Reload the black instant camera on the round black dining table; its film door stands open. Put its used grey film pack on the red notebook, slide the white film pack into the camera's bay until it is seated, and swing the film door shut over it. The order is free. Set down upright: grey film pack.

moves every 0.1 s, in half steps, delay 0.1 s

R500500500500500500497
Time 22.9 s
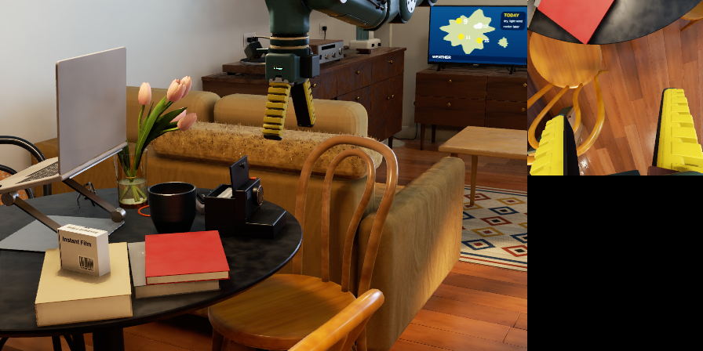C515 R510560552500600500548500588092e558508608

R495502512500506500500
R486504527501514497493
R474508551501522497500
R463510570501532497487
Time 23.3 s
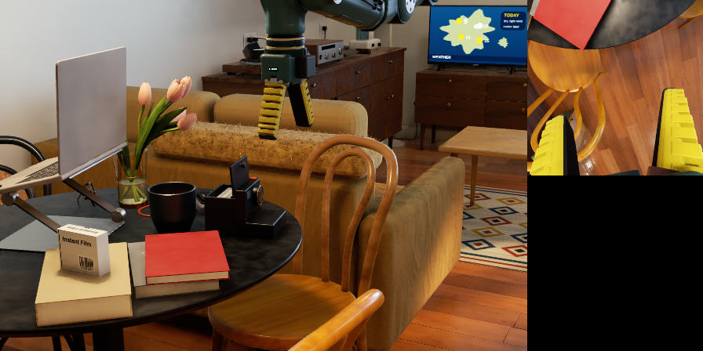C515 R508561555501600500554499584092e558508609

R456514591503542496500
R447516602503548496493
R445518610504550494500
R445516610504552494493
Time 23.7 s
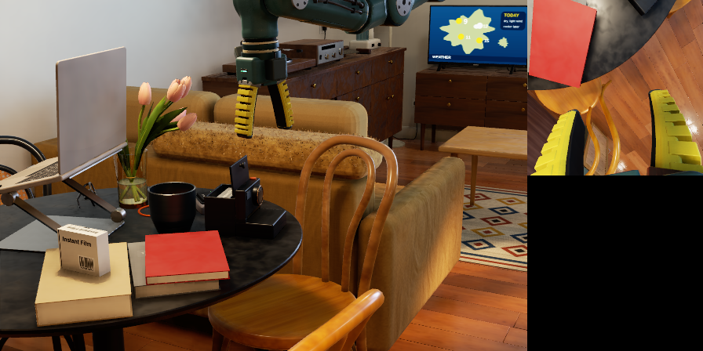C515 R498564576504600500578496563073e558510616

R445516610505552496500
R445516610503552496493
R443516611503552496500
R443518611505552496492
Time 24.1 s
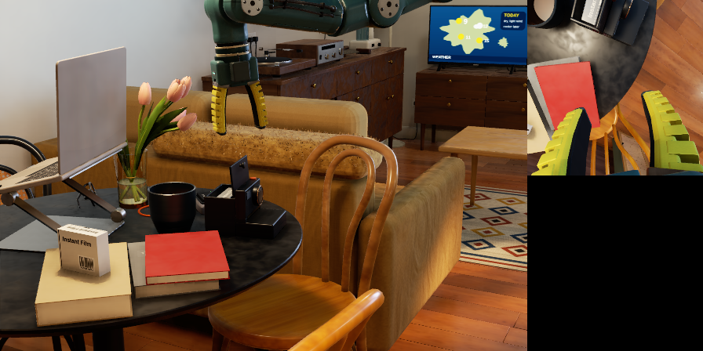C515 R486568600509600499596492528061e553511621

R442518609505552496500
R442518609505552496494
R447526602505548496500
R456540588503542496500
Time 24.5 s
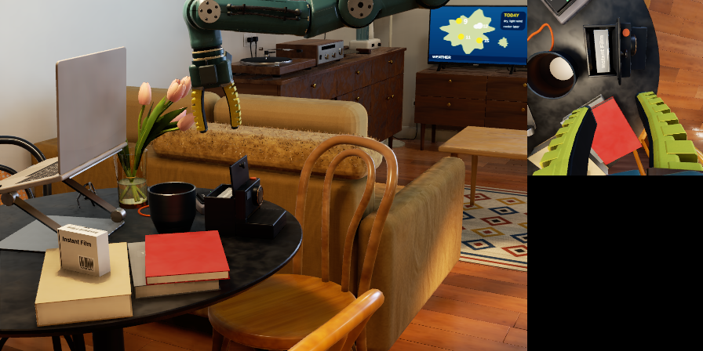C515 R474572623513599497599487490050e543511625

R472546561504528498500
R488544530503514501500
R497530508
R501514502501502502497
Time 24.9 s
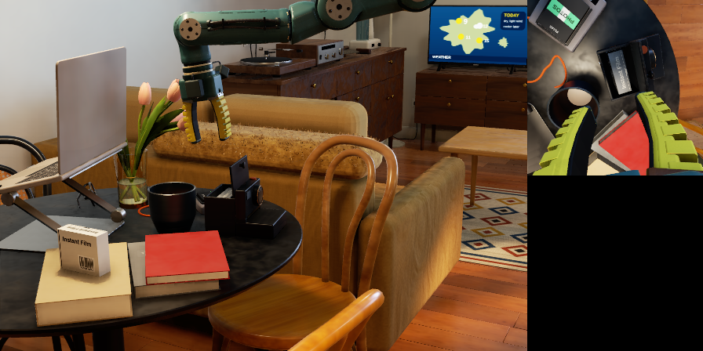C515 R469581634514599495595485472050e535512628

hold
hold
hold
hold
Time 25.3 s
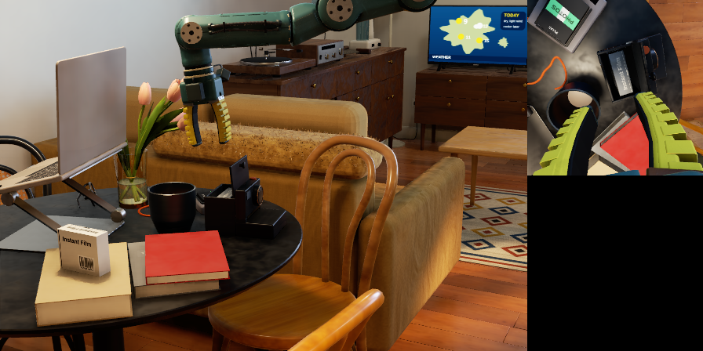C515 R469582634513599496595486471048e535512628

R503516501
R506538504
R512562507
R513576509
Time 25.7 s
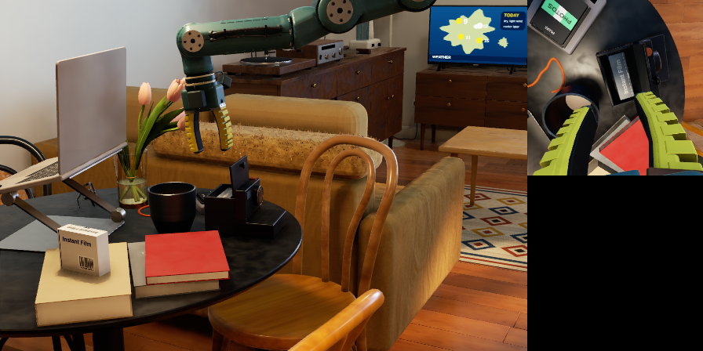C515 R470587635513599496595486472048e535513628

R516582505
R514580502
R509564500
R505546497
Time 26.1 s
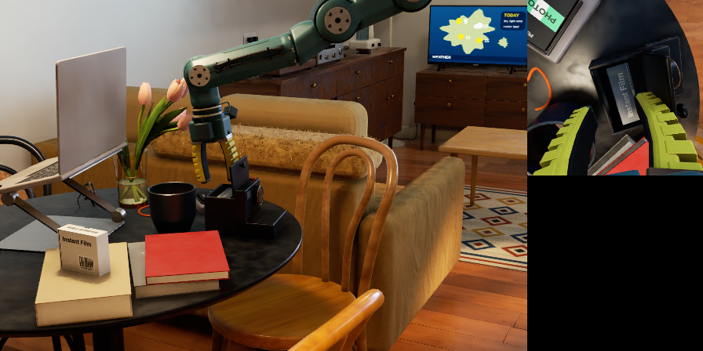C515 R474605636514599496595485472048e534518629

R502530499
R504524500
R500512500
hold
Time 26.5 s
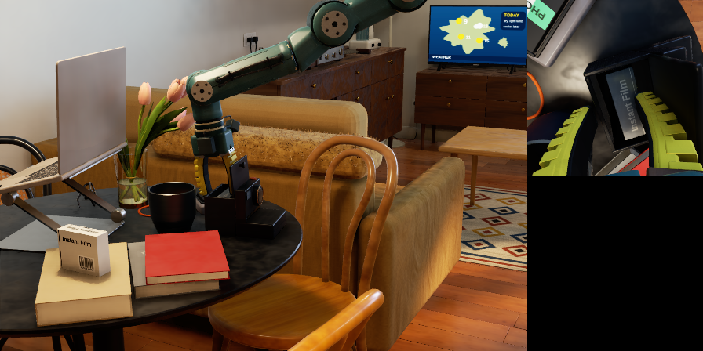C515 R474610636513599496595486472048e533520628

R496504500501500502500
R490504503502500504497
R486502503503500505500
R488502503503500505500
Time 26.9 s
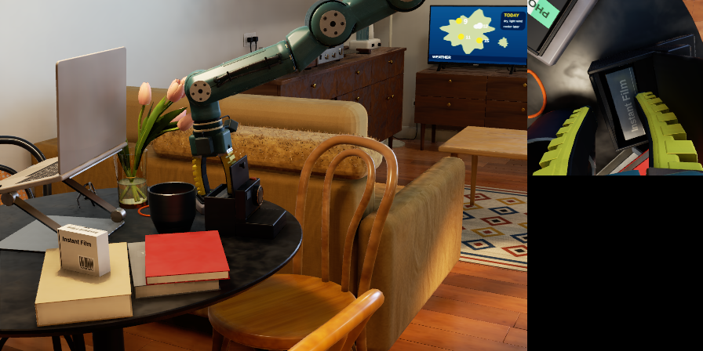C515 R473610636513599496595487472047e532520628

R493500504
R498496501500500504500
R508494498
R516496497
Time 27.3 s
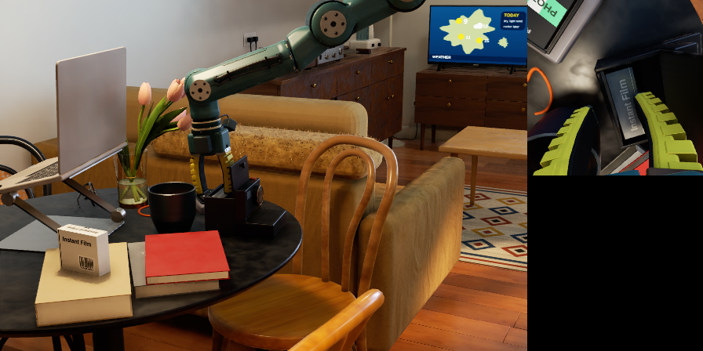C515 R472610636510599497595490472046e532520628

R512498497
hold
hold
hold
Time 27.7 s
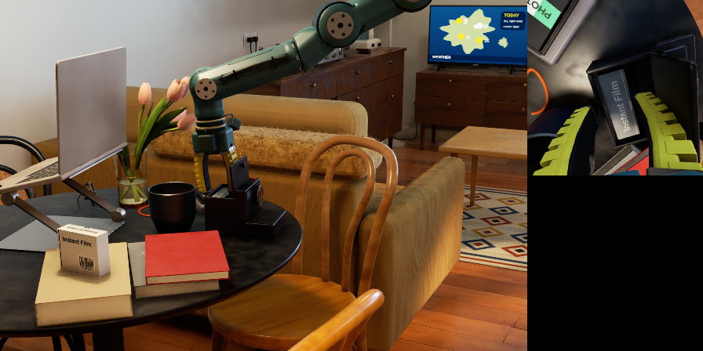C515 R473609636509600497595490472046e536521628

hold
hold
R502510499
R501520497500500500497
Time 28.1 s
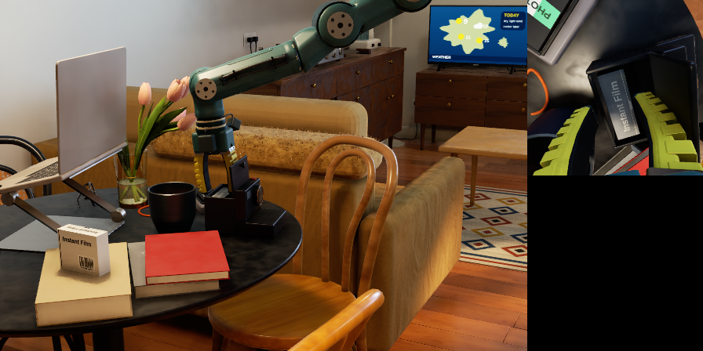C515 R473609636510599497595490472046e536521628

R499530498502500504500
R496534500504500507497
R500540500501500506500
R500540500501500506500
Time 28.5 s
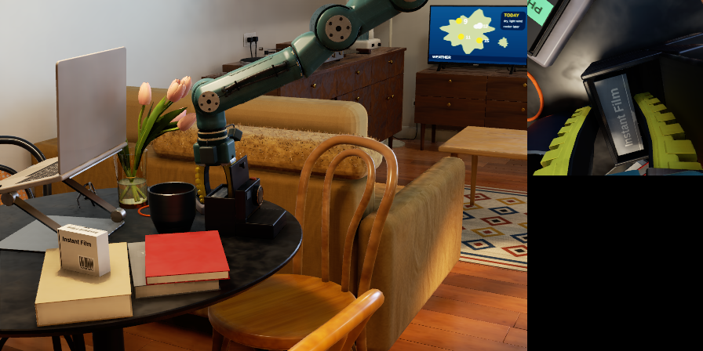C515 R473617635507600498596493471043e534523628

R501538502
R502534499502500504500
R497520499
R502512499501500502500
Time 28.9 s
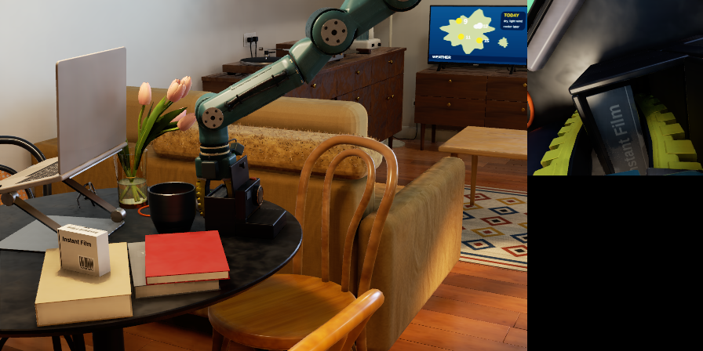C515 R473624635505600499596495471043e532524628

hold
hold
R500500500499500503489
hold
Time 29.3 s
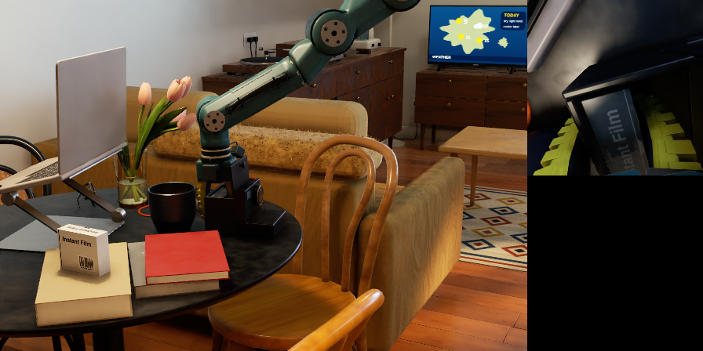C515 R473625635504600499596496471043e532524627

R503500501500500500500
hold
hold
R498500501
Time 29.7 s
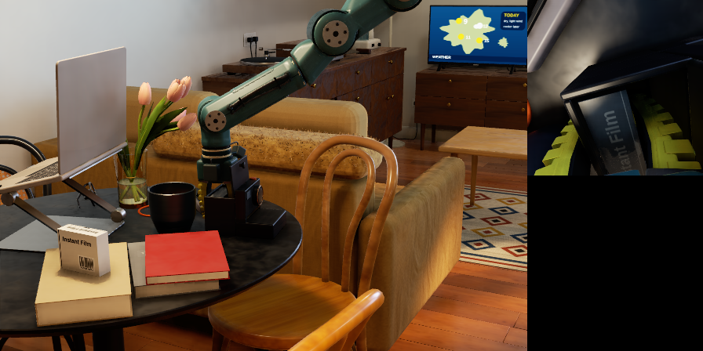C515 R474625635503600499596497471034e533525627

R496498502
R495486503
R494474501
R494468501
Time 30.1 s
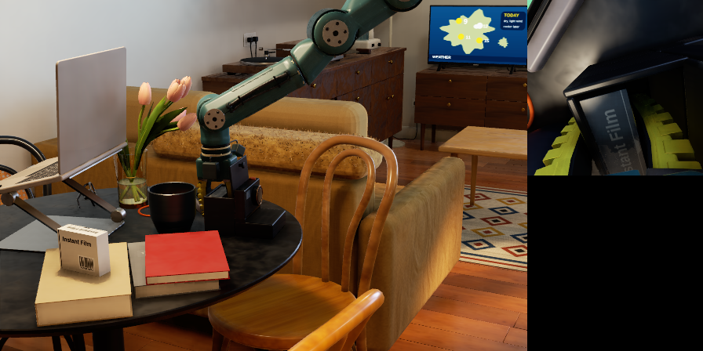C515 R473623636503600499596497471034e533524628

R494468501
R494466501
R494466501
R495468503
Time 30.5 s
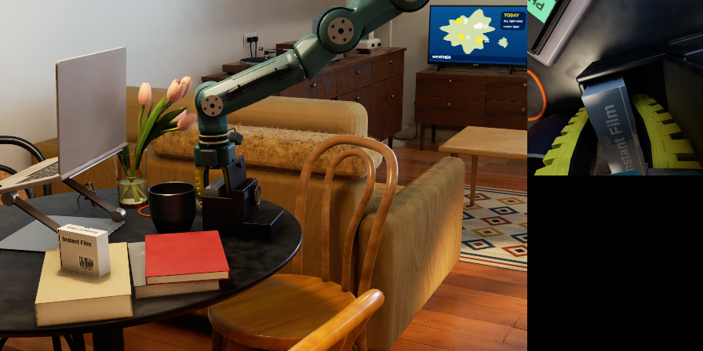C515 R472616636503600499596497471034e536523628

R495470503
R494474501
R496480500
R496484500
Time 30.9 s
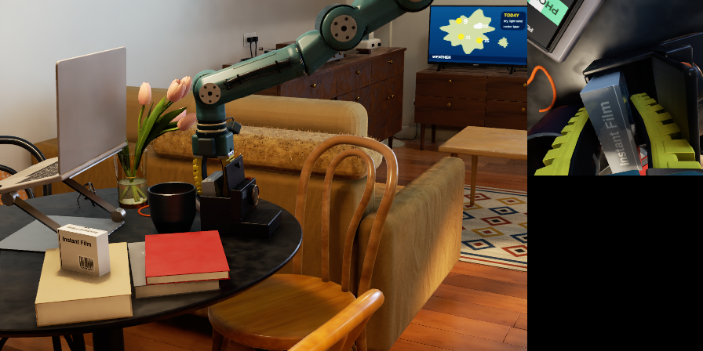C515 R471610636503600499596497471035e537522628

R496490502
R496494502
R496496502500500500492
R496496500
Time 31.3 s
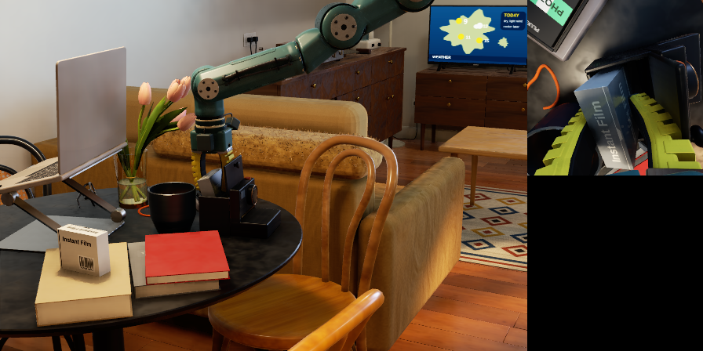C515 R471609636503600499596497471035e537521628

R496496500500500500492
R496496500
R496496502
R496492502
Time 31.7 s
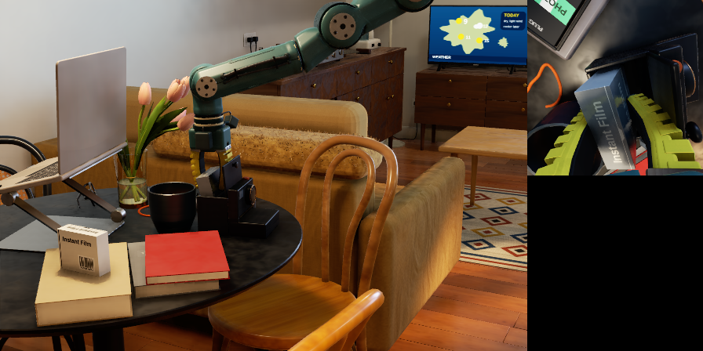C515 R470608636503600499596496471030e537521628

R496486502
hold
hold
R500500500
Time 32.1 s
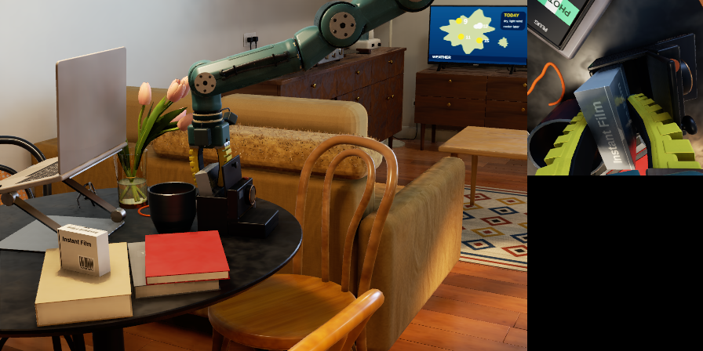C515 R469606637503600499596497471030e537521628

hold
R500498500500500500494
R500484500
R500468500
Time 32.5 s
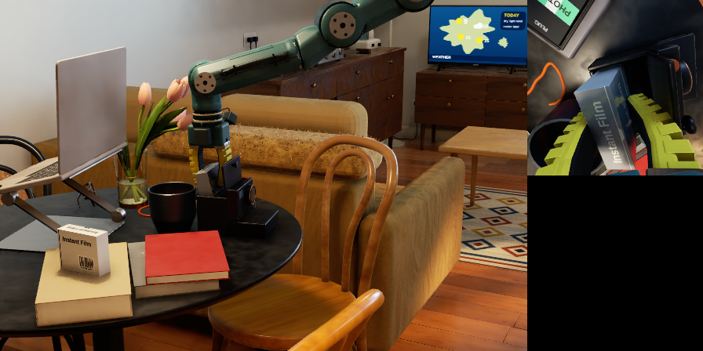C515 R469605637503600499596496471029e537521628

R498446501
R498426501
R498406501500498500500
R505396502500494500500
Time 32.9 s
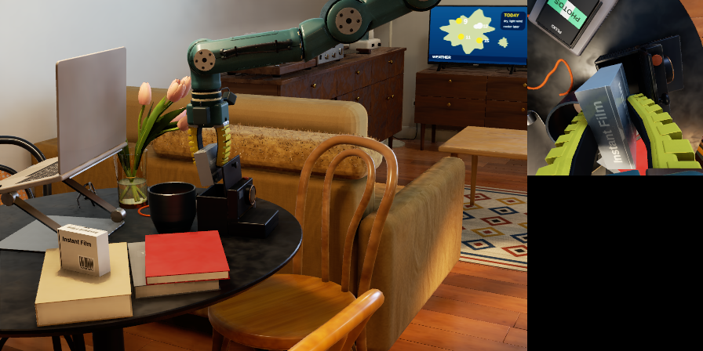C515 R469592637503600499596497471029e540518629

R530406501501482506500
R557428499499466512500
R579462497498456514500
R577484498497452517500
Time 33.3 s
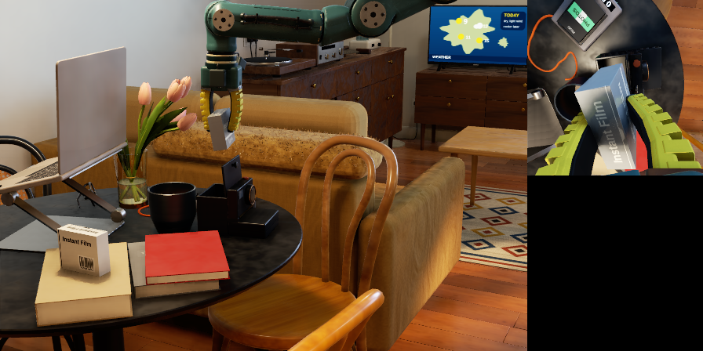C515 R477574637495600499599505489029e552516630

R574498497497454517500e606506512
R564500498499462516500
R548500499499472512500
R530500498499480507500
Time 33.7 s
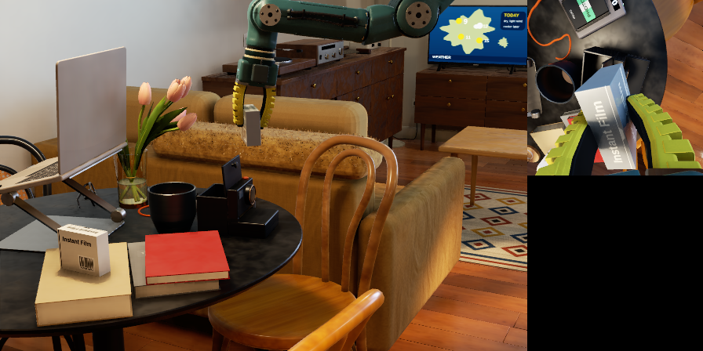C515 R492573636484599495597517519029e574516632

R515502499499490503500
hold
hold
hold
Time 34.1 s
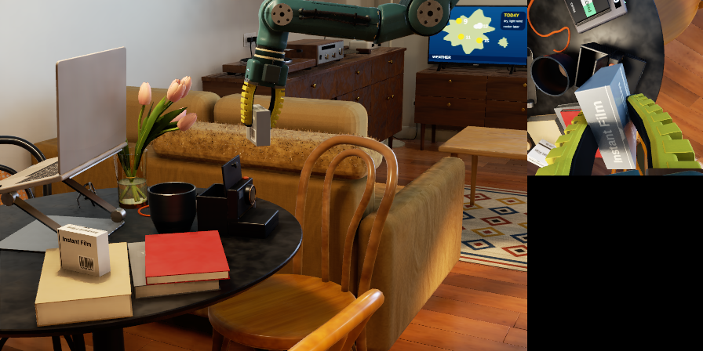C515 R495573636482598493595519526029e580516632

B500506500
B500517500
B500530500
B500541501
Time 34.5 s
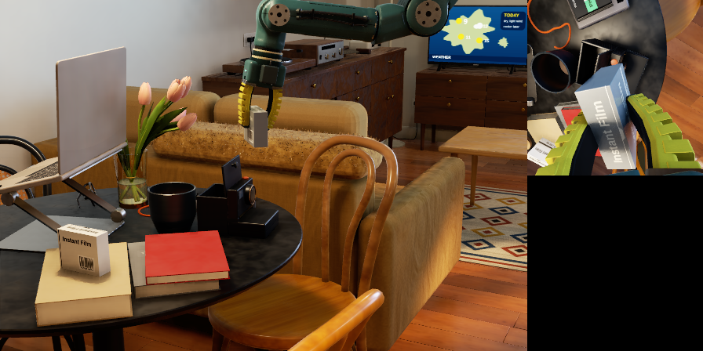C515 R493573632482598493595519525029e579516630

B500550501
B500558501
B500563501
B501565501
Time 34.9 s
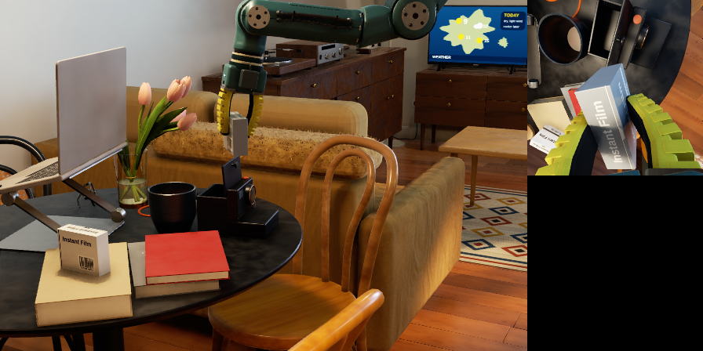C515 R482573612482598493595519526029e569516612

B501564500
B500562500
B500557501
B500550501
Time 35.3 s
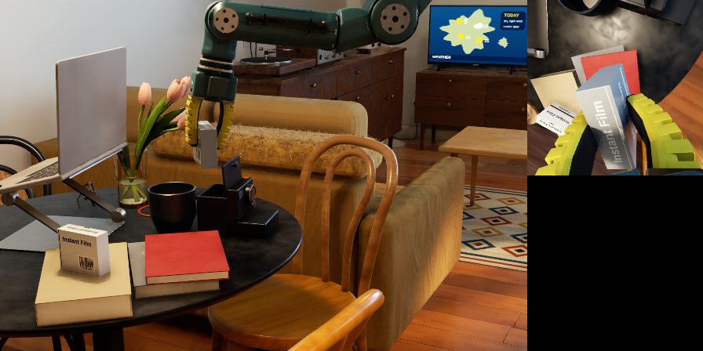C515 R469573587482598493595519526029e555516587

B500541500
B500530500
B500518500
hold
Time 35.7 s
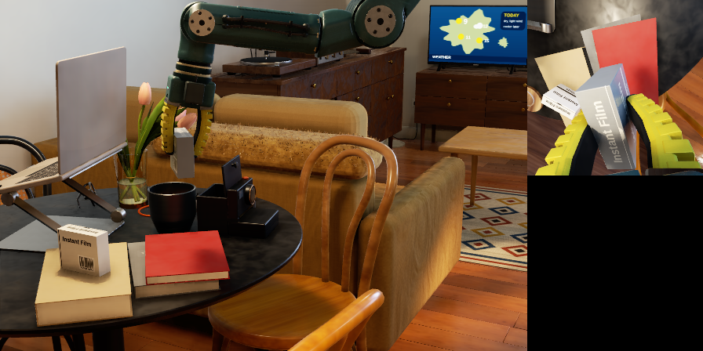C515 R461573573482598493595519526029e546516571

hold
hold
hold
hold
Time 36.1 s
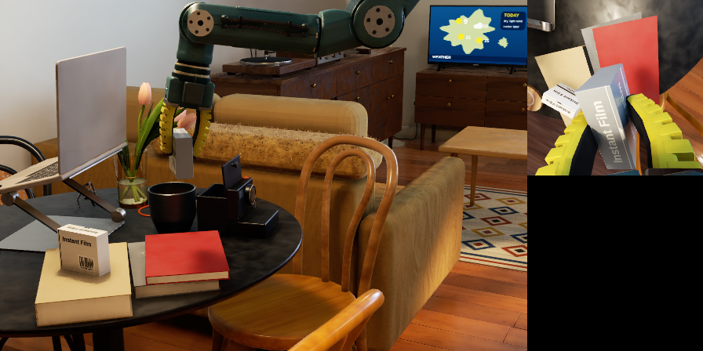C515 R461573573482598493595519526029e546516570

R500516500
R500538500
R500562500
R499580498
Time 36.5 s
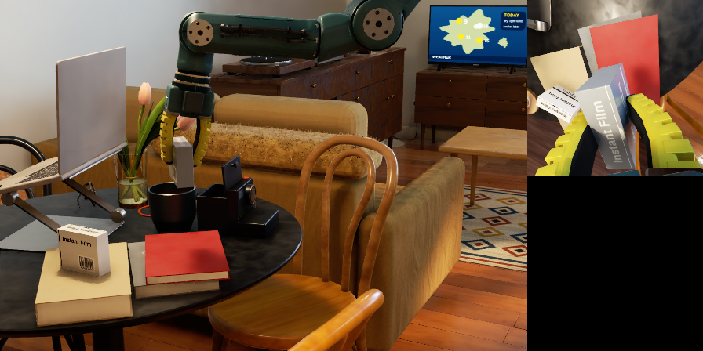C515 R461579573482598493595519526029e545517570

R499592498
R499594498501502502500
R500588500
R500578500
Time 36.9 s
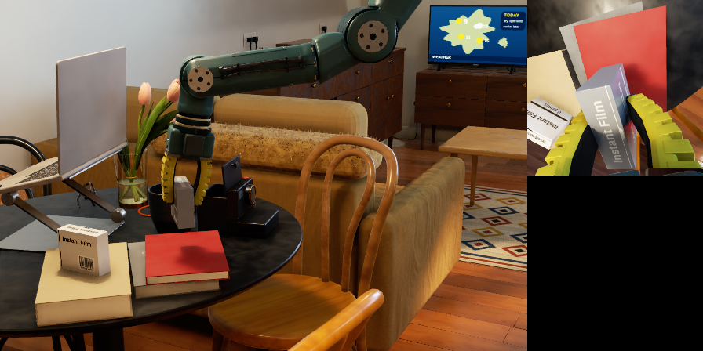C515 R460598572483598493595518525029e543522569

R500558500
R500538500
R500524500
R500518500
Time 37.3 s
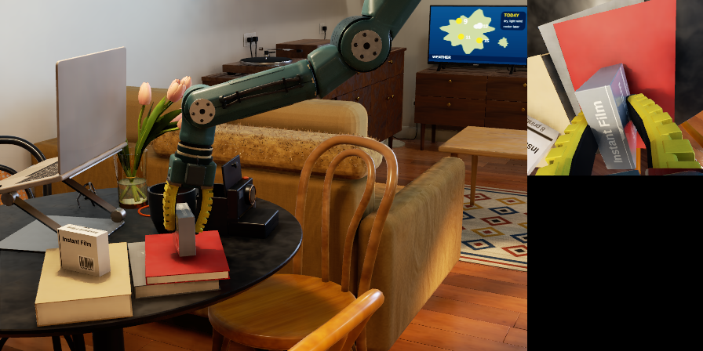C515 R461610572482598493595519525029e540525569

R500510500
R502504499500500500518
Re504520500
Re504522500
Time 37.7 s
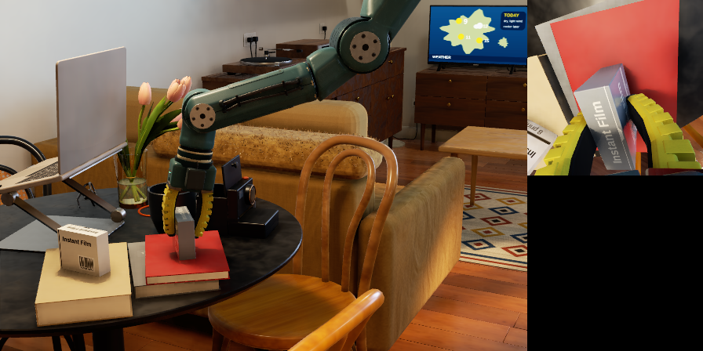C515 R461611572482598493595519525034e540526569

R498500501
hold
hold
hold
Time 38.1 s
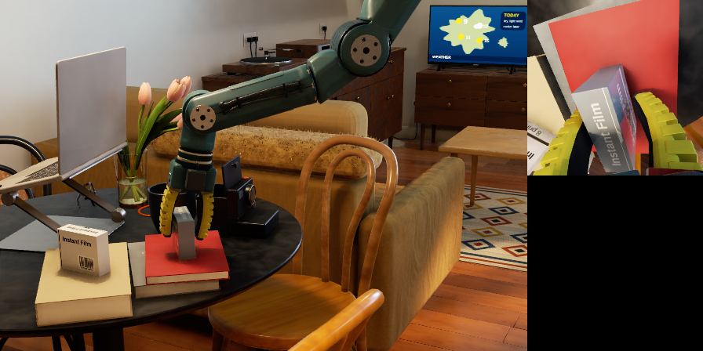C515 R460612572482598493595519525046e540527569

R500482500
R500460500e512498503
R500430500e519492502
R496408497501498497504
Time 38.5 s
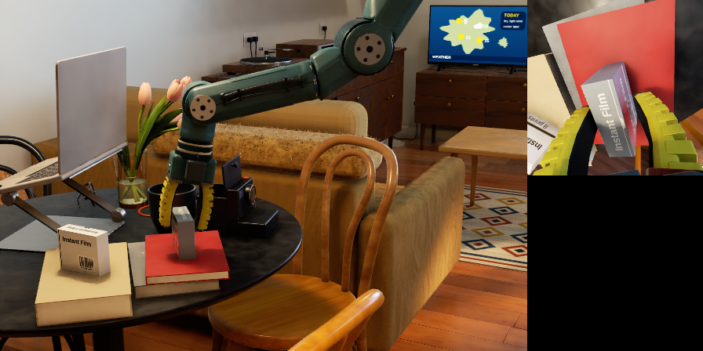C515 R460606572482598493595519525046e542527569

R476400487503486496500
R450408475504474494500
R418438460507458492500
R397472448510446488503
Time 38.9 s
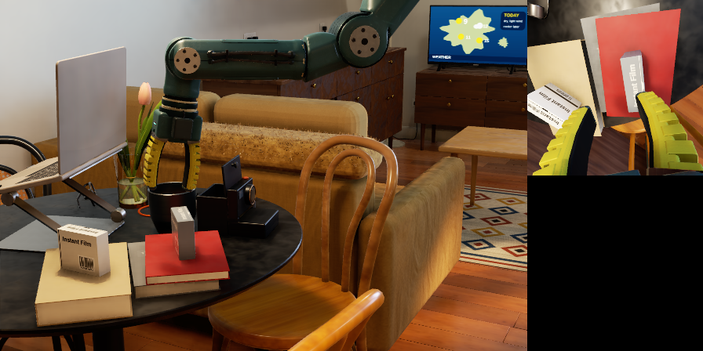C515 R453586569485599494591516538051e539524569

R390492442510442488500
R391496444508444489500
R397502448509448491500
R406506452507452492500
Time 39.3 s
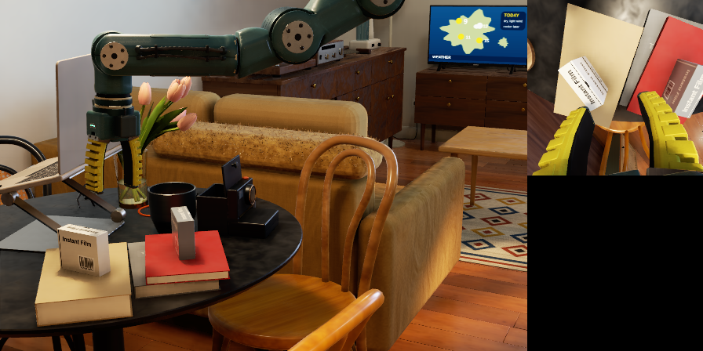C515 R430585557496600497568505573055e510521562

R434514465505464496500
R459518480502478499500
R485518492502490499500
hold
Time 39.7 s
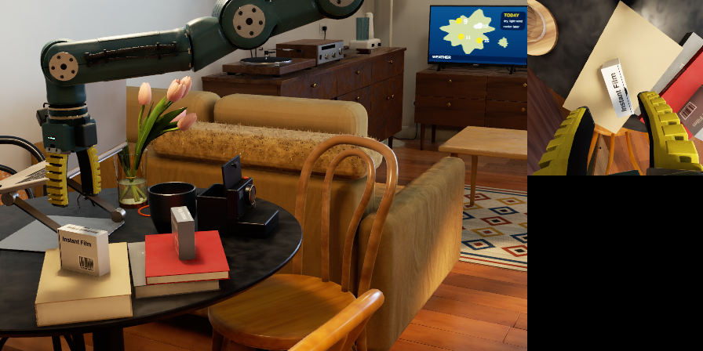C515 R417588551501600500549500587055e491514556

hold
hold
R503514501499500503497
R506530504
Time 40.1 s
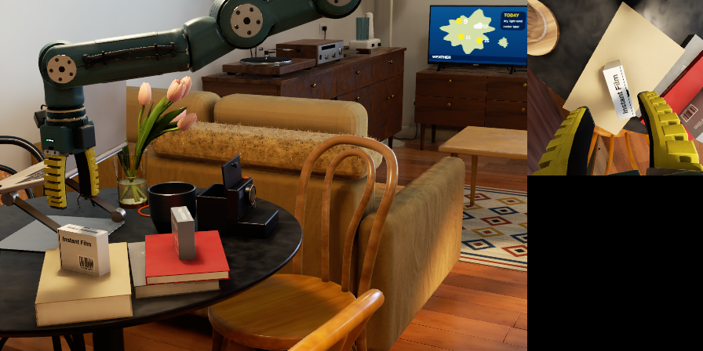C515 R417588551500600500549500587054e490514555

R512546506500498500495
R506552504501498502492
R505548502
R503536501
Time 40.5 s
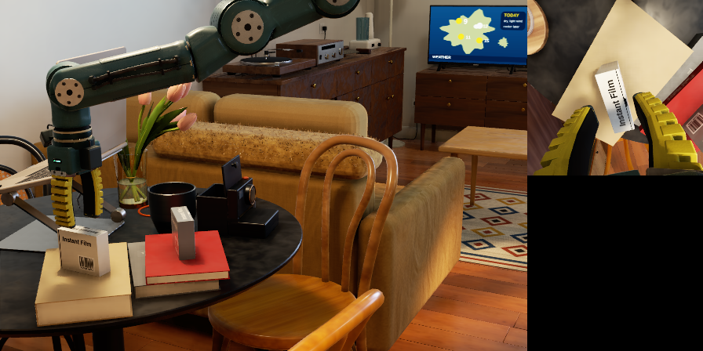C515 R419598552500600500548500588046e490516556

R500524500498500501500
R500518500
hold
R500502500500500500497
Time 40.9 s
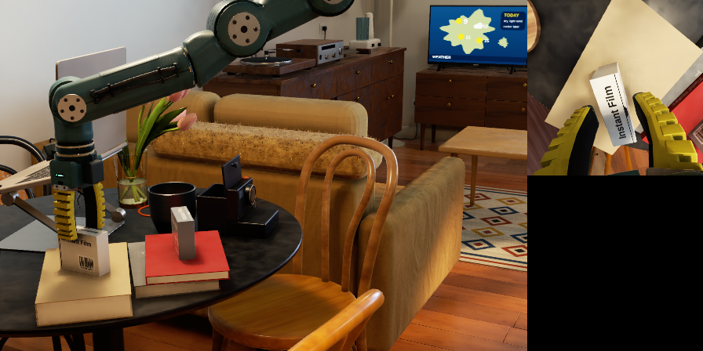C515 R419603552500600500548500588046e489517555

hold
R500500500500500500479
hold
hold
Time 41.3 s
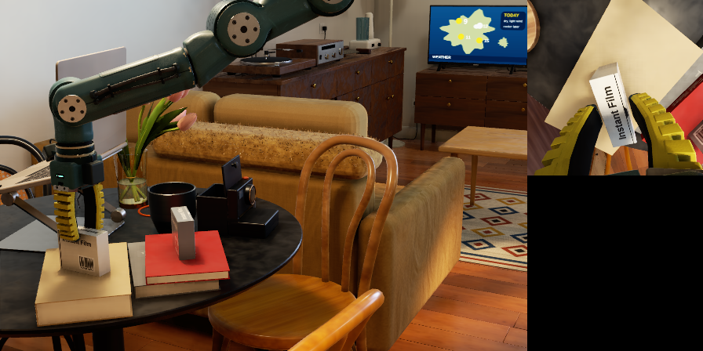C515 R419603552500600500548500588031e489517555

hold
hold
hold
R500484500
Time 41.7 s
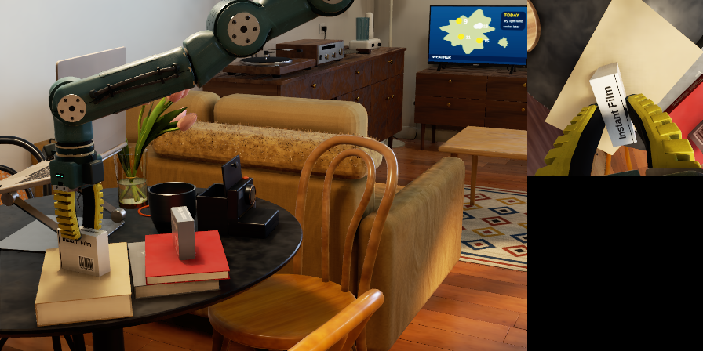C515 R419603552500600500548500588028e489517555

R500462500
R500434500
R502412504
R507396514502506499500
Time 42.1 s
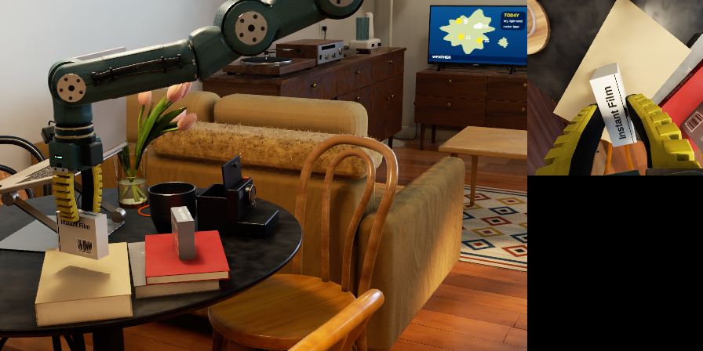C515 R419593552499600500548501588028e491517556

R518392532501516497500
R534412561502528495500
R546440586503538492500
R555470604502546490500
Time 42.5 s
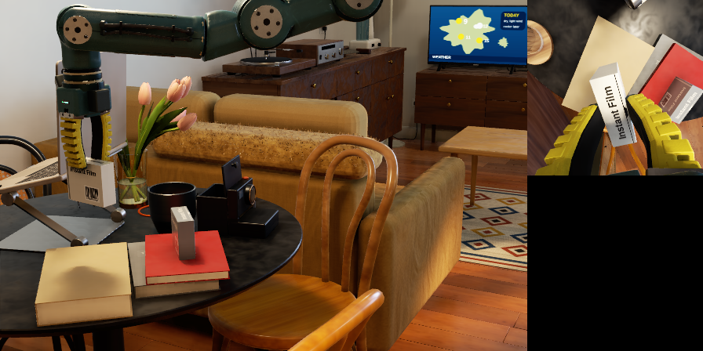C515 R424572561500600500561500579028e498515560

R556490611503550492500
R559500612503550492500
R560502611503550492500
R559500612503550492500
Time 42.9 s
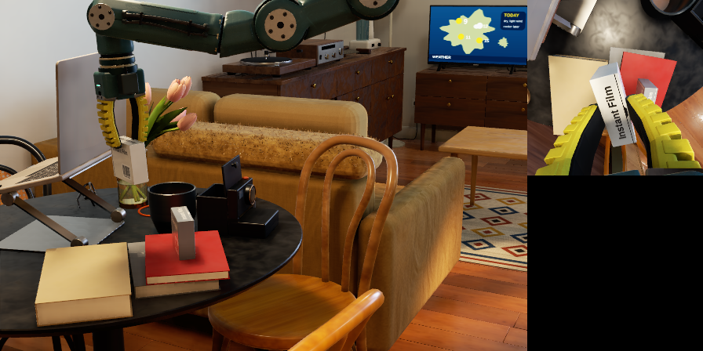C515 R437570584505600500585495553028e506516568

R559502612503550492500
R556500611504550494500
R559502612505550491500
R559502612505548491500
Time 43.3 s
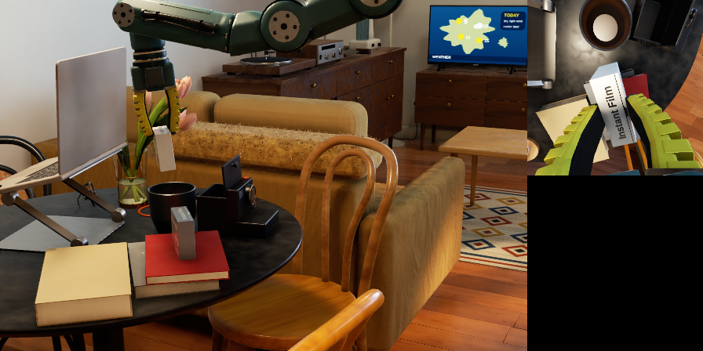C515 R451570611511599498599489514028e510517577

R557500608504548494500
R552500599504544494500
R545500587504540494500
R535500568502530495500
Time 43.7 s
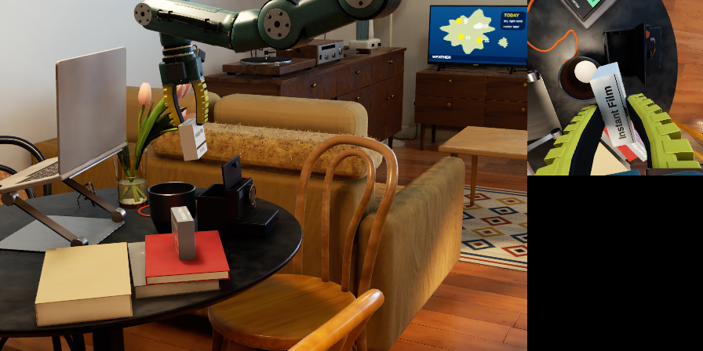C515 R461570630514599496598486484028e510517583

R525500548503520496500
R514502524504512498500
R504500509502504499500
hold
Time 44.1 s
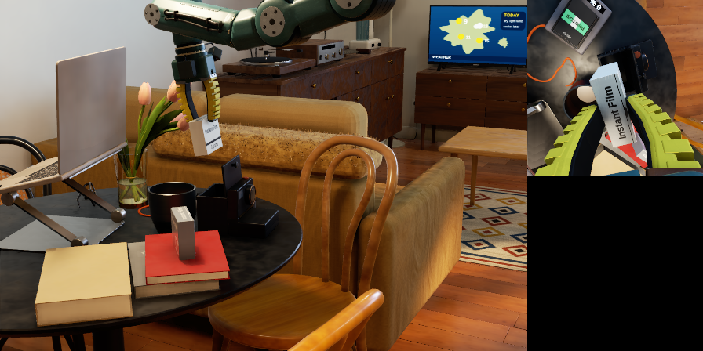C515 R466570638515599495594484471028e509516588

hold
R502516499
R504534498
R508554498e505508497
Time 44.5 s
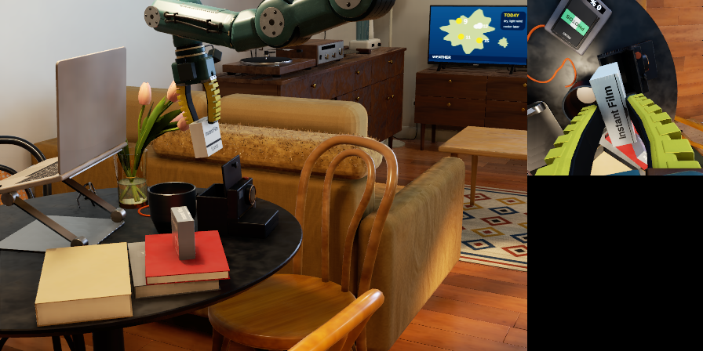C515 R466573638516599495594484471028e509516588

R508568498e505510497
R510574497e505514497
R512572497
R510564497
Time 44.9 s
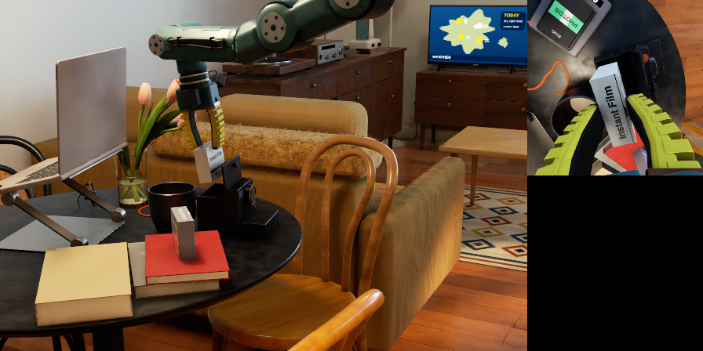C515 R468587638516599495594483471028e510519587

R510558497
R508554498
R508550498
R505540497
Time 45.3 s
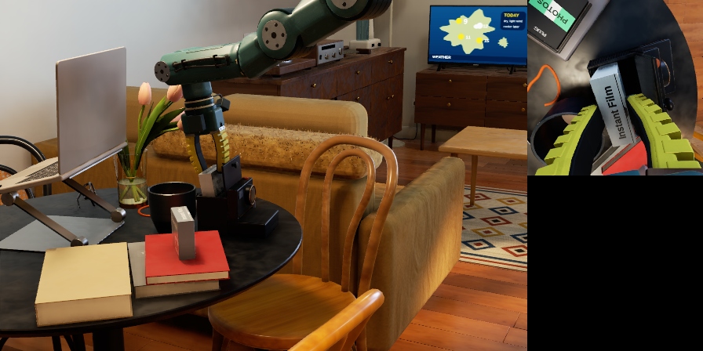C515 R470600637516599495594483471028e510522588

R504528498
R504520498
R504518498
hold
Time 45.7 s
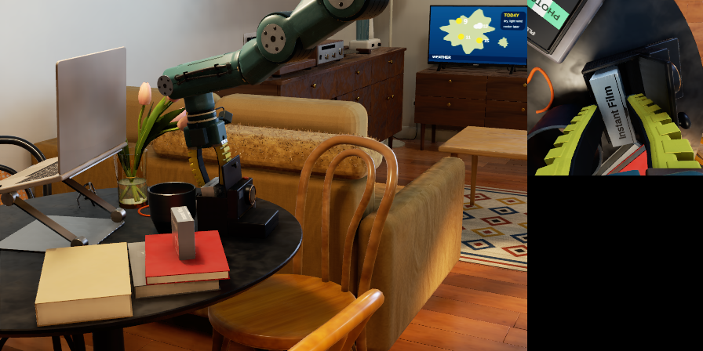C515 R471606637516599495594484471028e510524588

R500502500500500500511
hold
hold
hold
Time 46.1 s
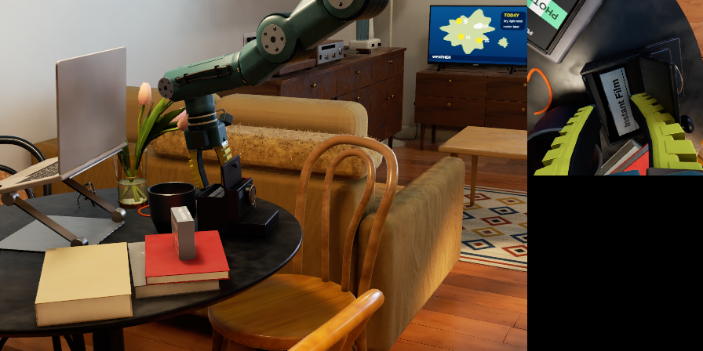C515 R471607637515599495594484471038e510524588

R500502500500500500497
hold
hold
hold
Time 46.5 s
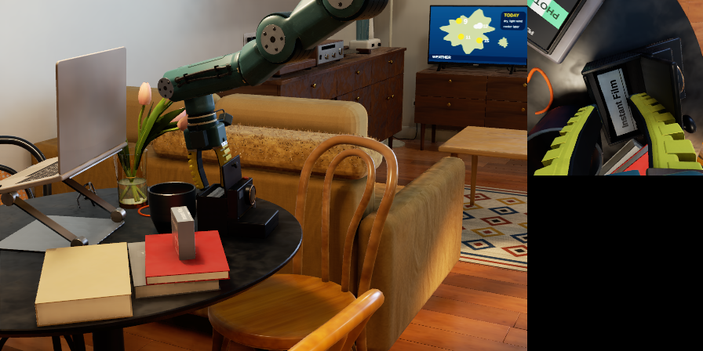C515 R471607637515599495594484471036e510524588

hold
hold
R500486500
R496470502
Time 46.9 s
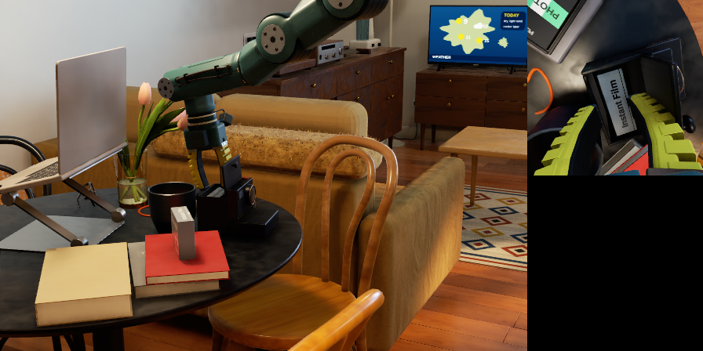C515 R471607637515599495594484471036e510524588

R491446504
R491428504500500500492
R500420504501500502500
R520424504501500506477
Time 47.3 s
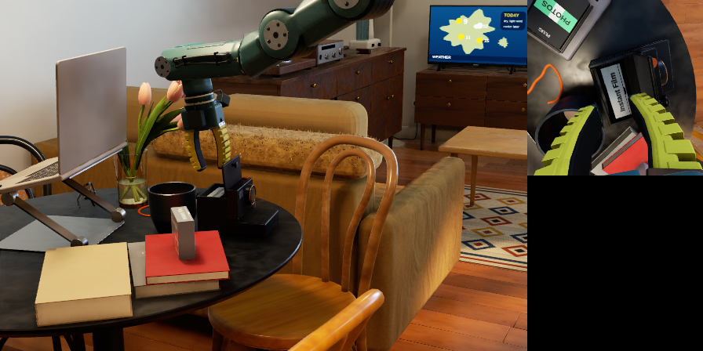C515 R469594637515599496595485471033e511522587

R554454505503500512500
R580488504505500515477
R585516501503500514500
R571528504503500514500
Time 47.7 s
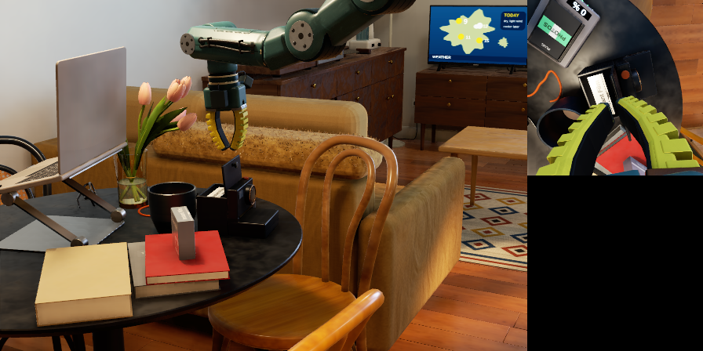C515 R482586638505600499596495471002e522522581

R542538504
R518540500502502504500
R501526502
hold
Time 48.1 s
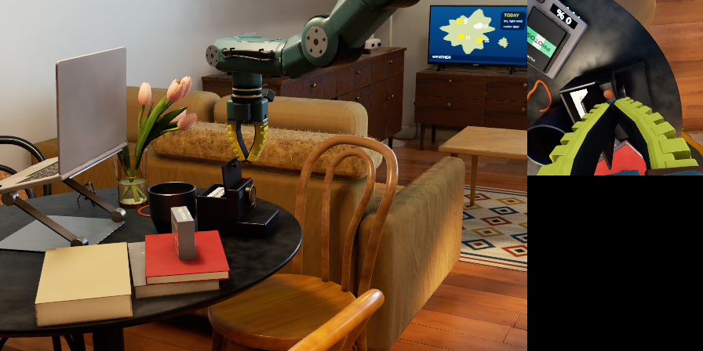C515 R489594639499600500596501471000e530524576

hold
hold
R487500504
R473502509
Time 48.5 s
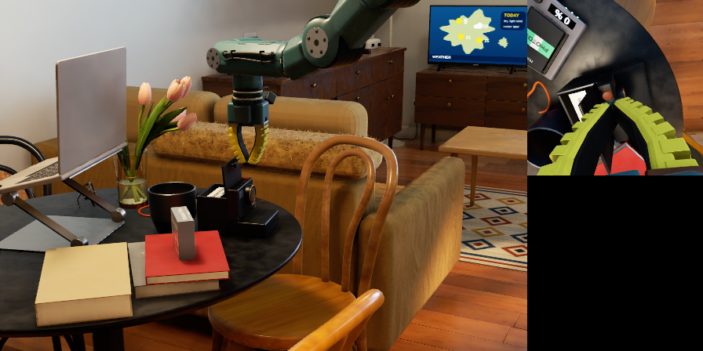C515 R489595639499600500596500470000e530525576

R463504511
R463510511
R463518511500498500500
R467522509
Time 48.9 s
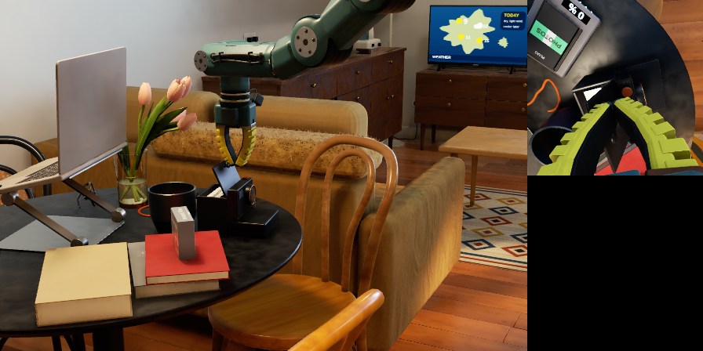C515 R482596641500600500596500471000e525525580

R472526507
R477526507
R485524505
R490522503
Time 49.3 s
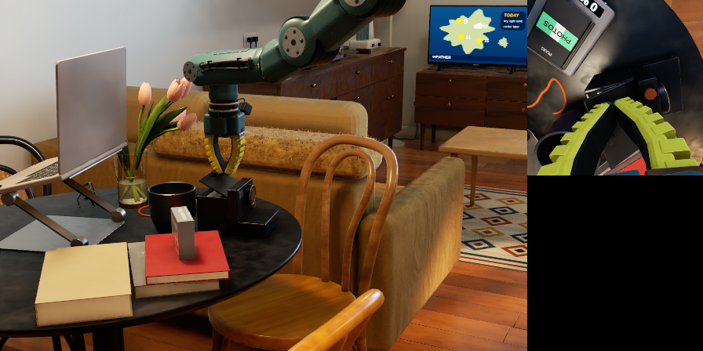C515 R476602643500600500596500471000e520525584

R494520501
R495518503
R496516502
R498514501
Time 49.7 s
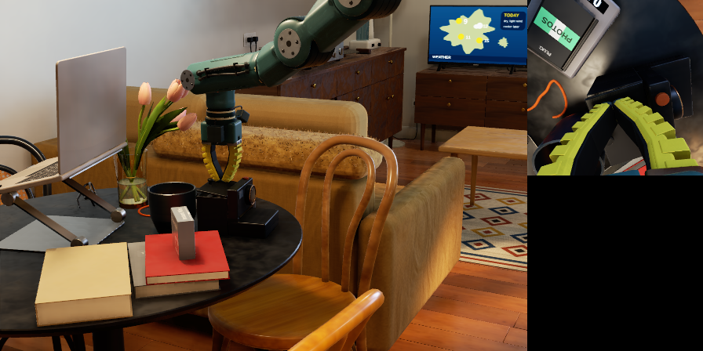C515 R475606643500600500596500471000e518526586

hold
R500502500
hold
hold
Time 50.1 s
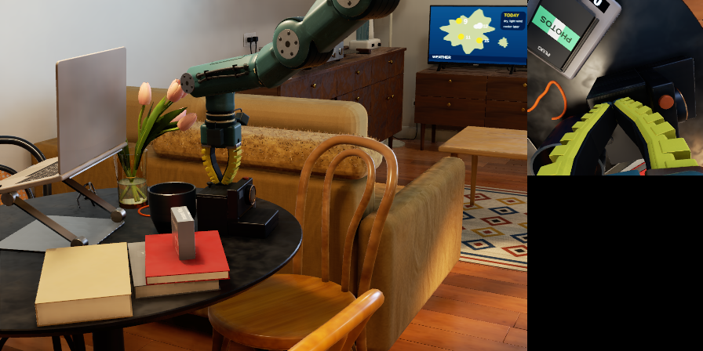C515 R474607643500600500596500471000e517526586

R502484499500500500510
R502462499500500500535
R500432500
R500412500500500500540
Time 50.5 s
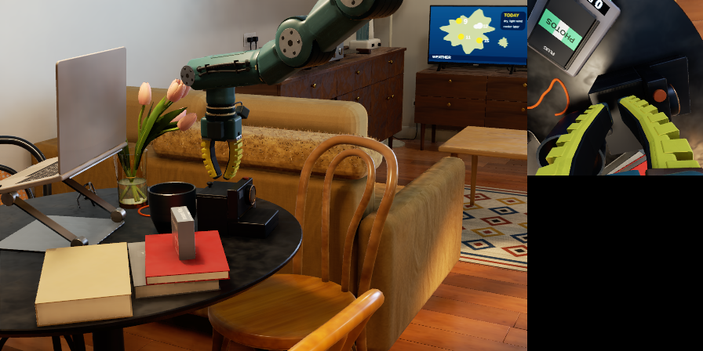C515 R475602643500600500596500471017e518525585

R498400501499500498540
R500404500499500498540
R500422500499500498540
R502448499
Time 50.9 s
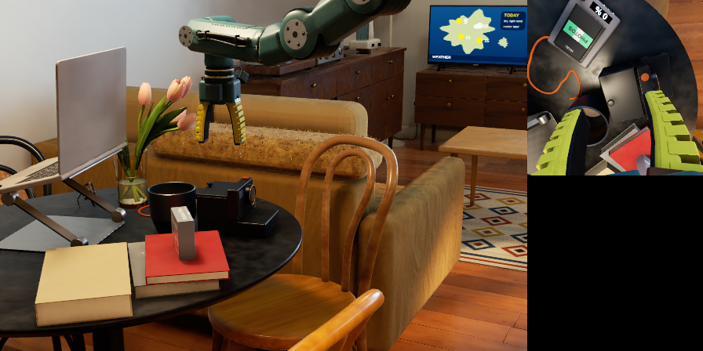C515 R475581643499600501596501471072e520522583

R498474501
R500492500
hold
hold
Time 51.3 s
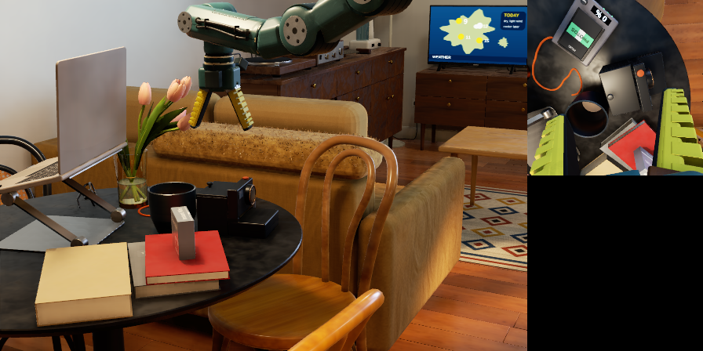C515 R475576643500600500596500471092e520520584

hold
hold
hold
hold
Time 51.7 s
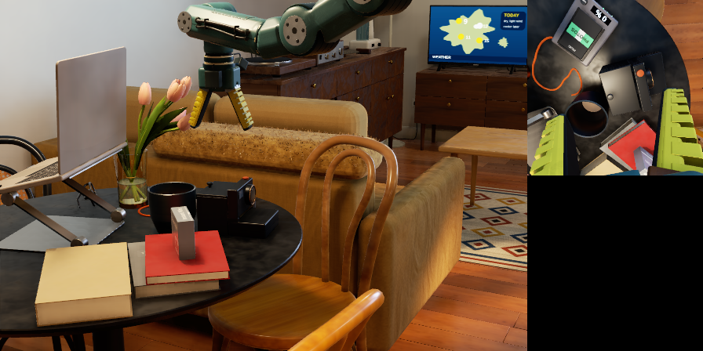C515 R475576643500600500596500471092e520520584

hold
hold
hold
hold
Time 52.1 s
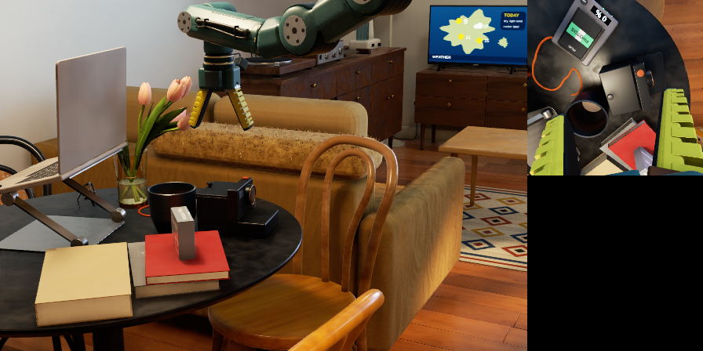C515 R475576643500600500596500471092e520520584

hold
hold
hold
hold
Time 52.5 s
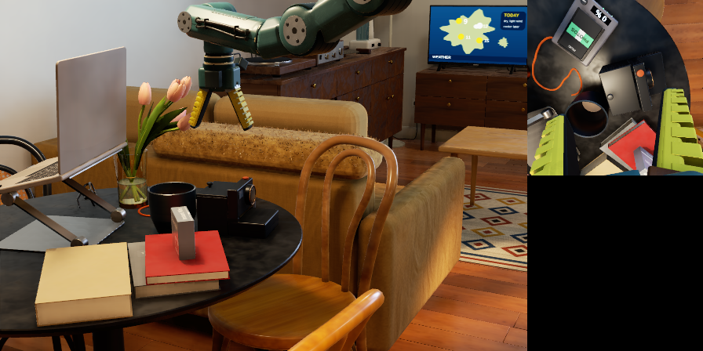C515 R475576643500600500596500471092e520520584

done
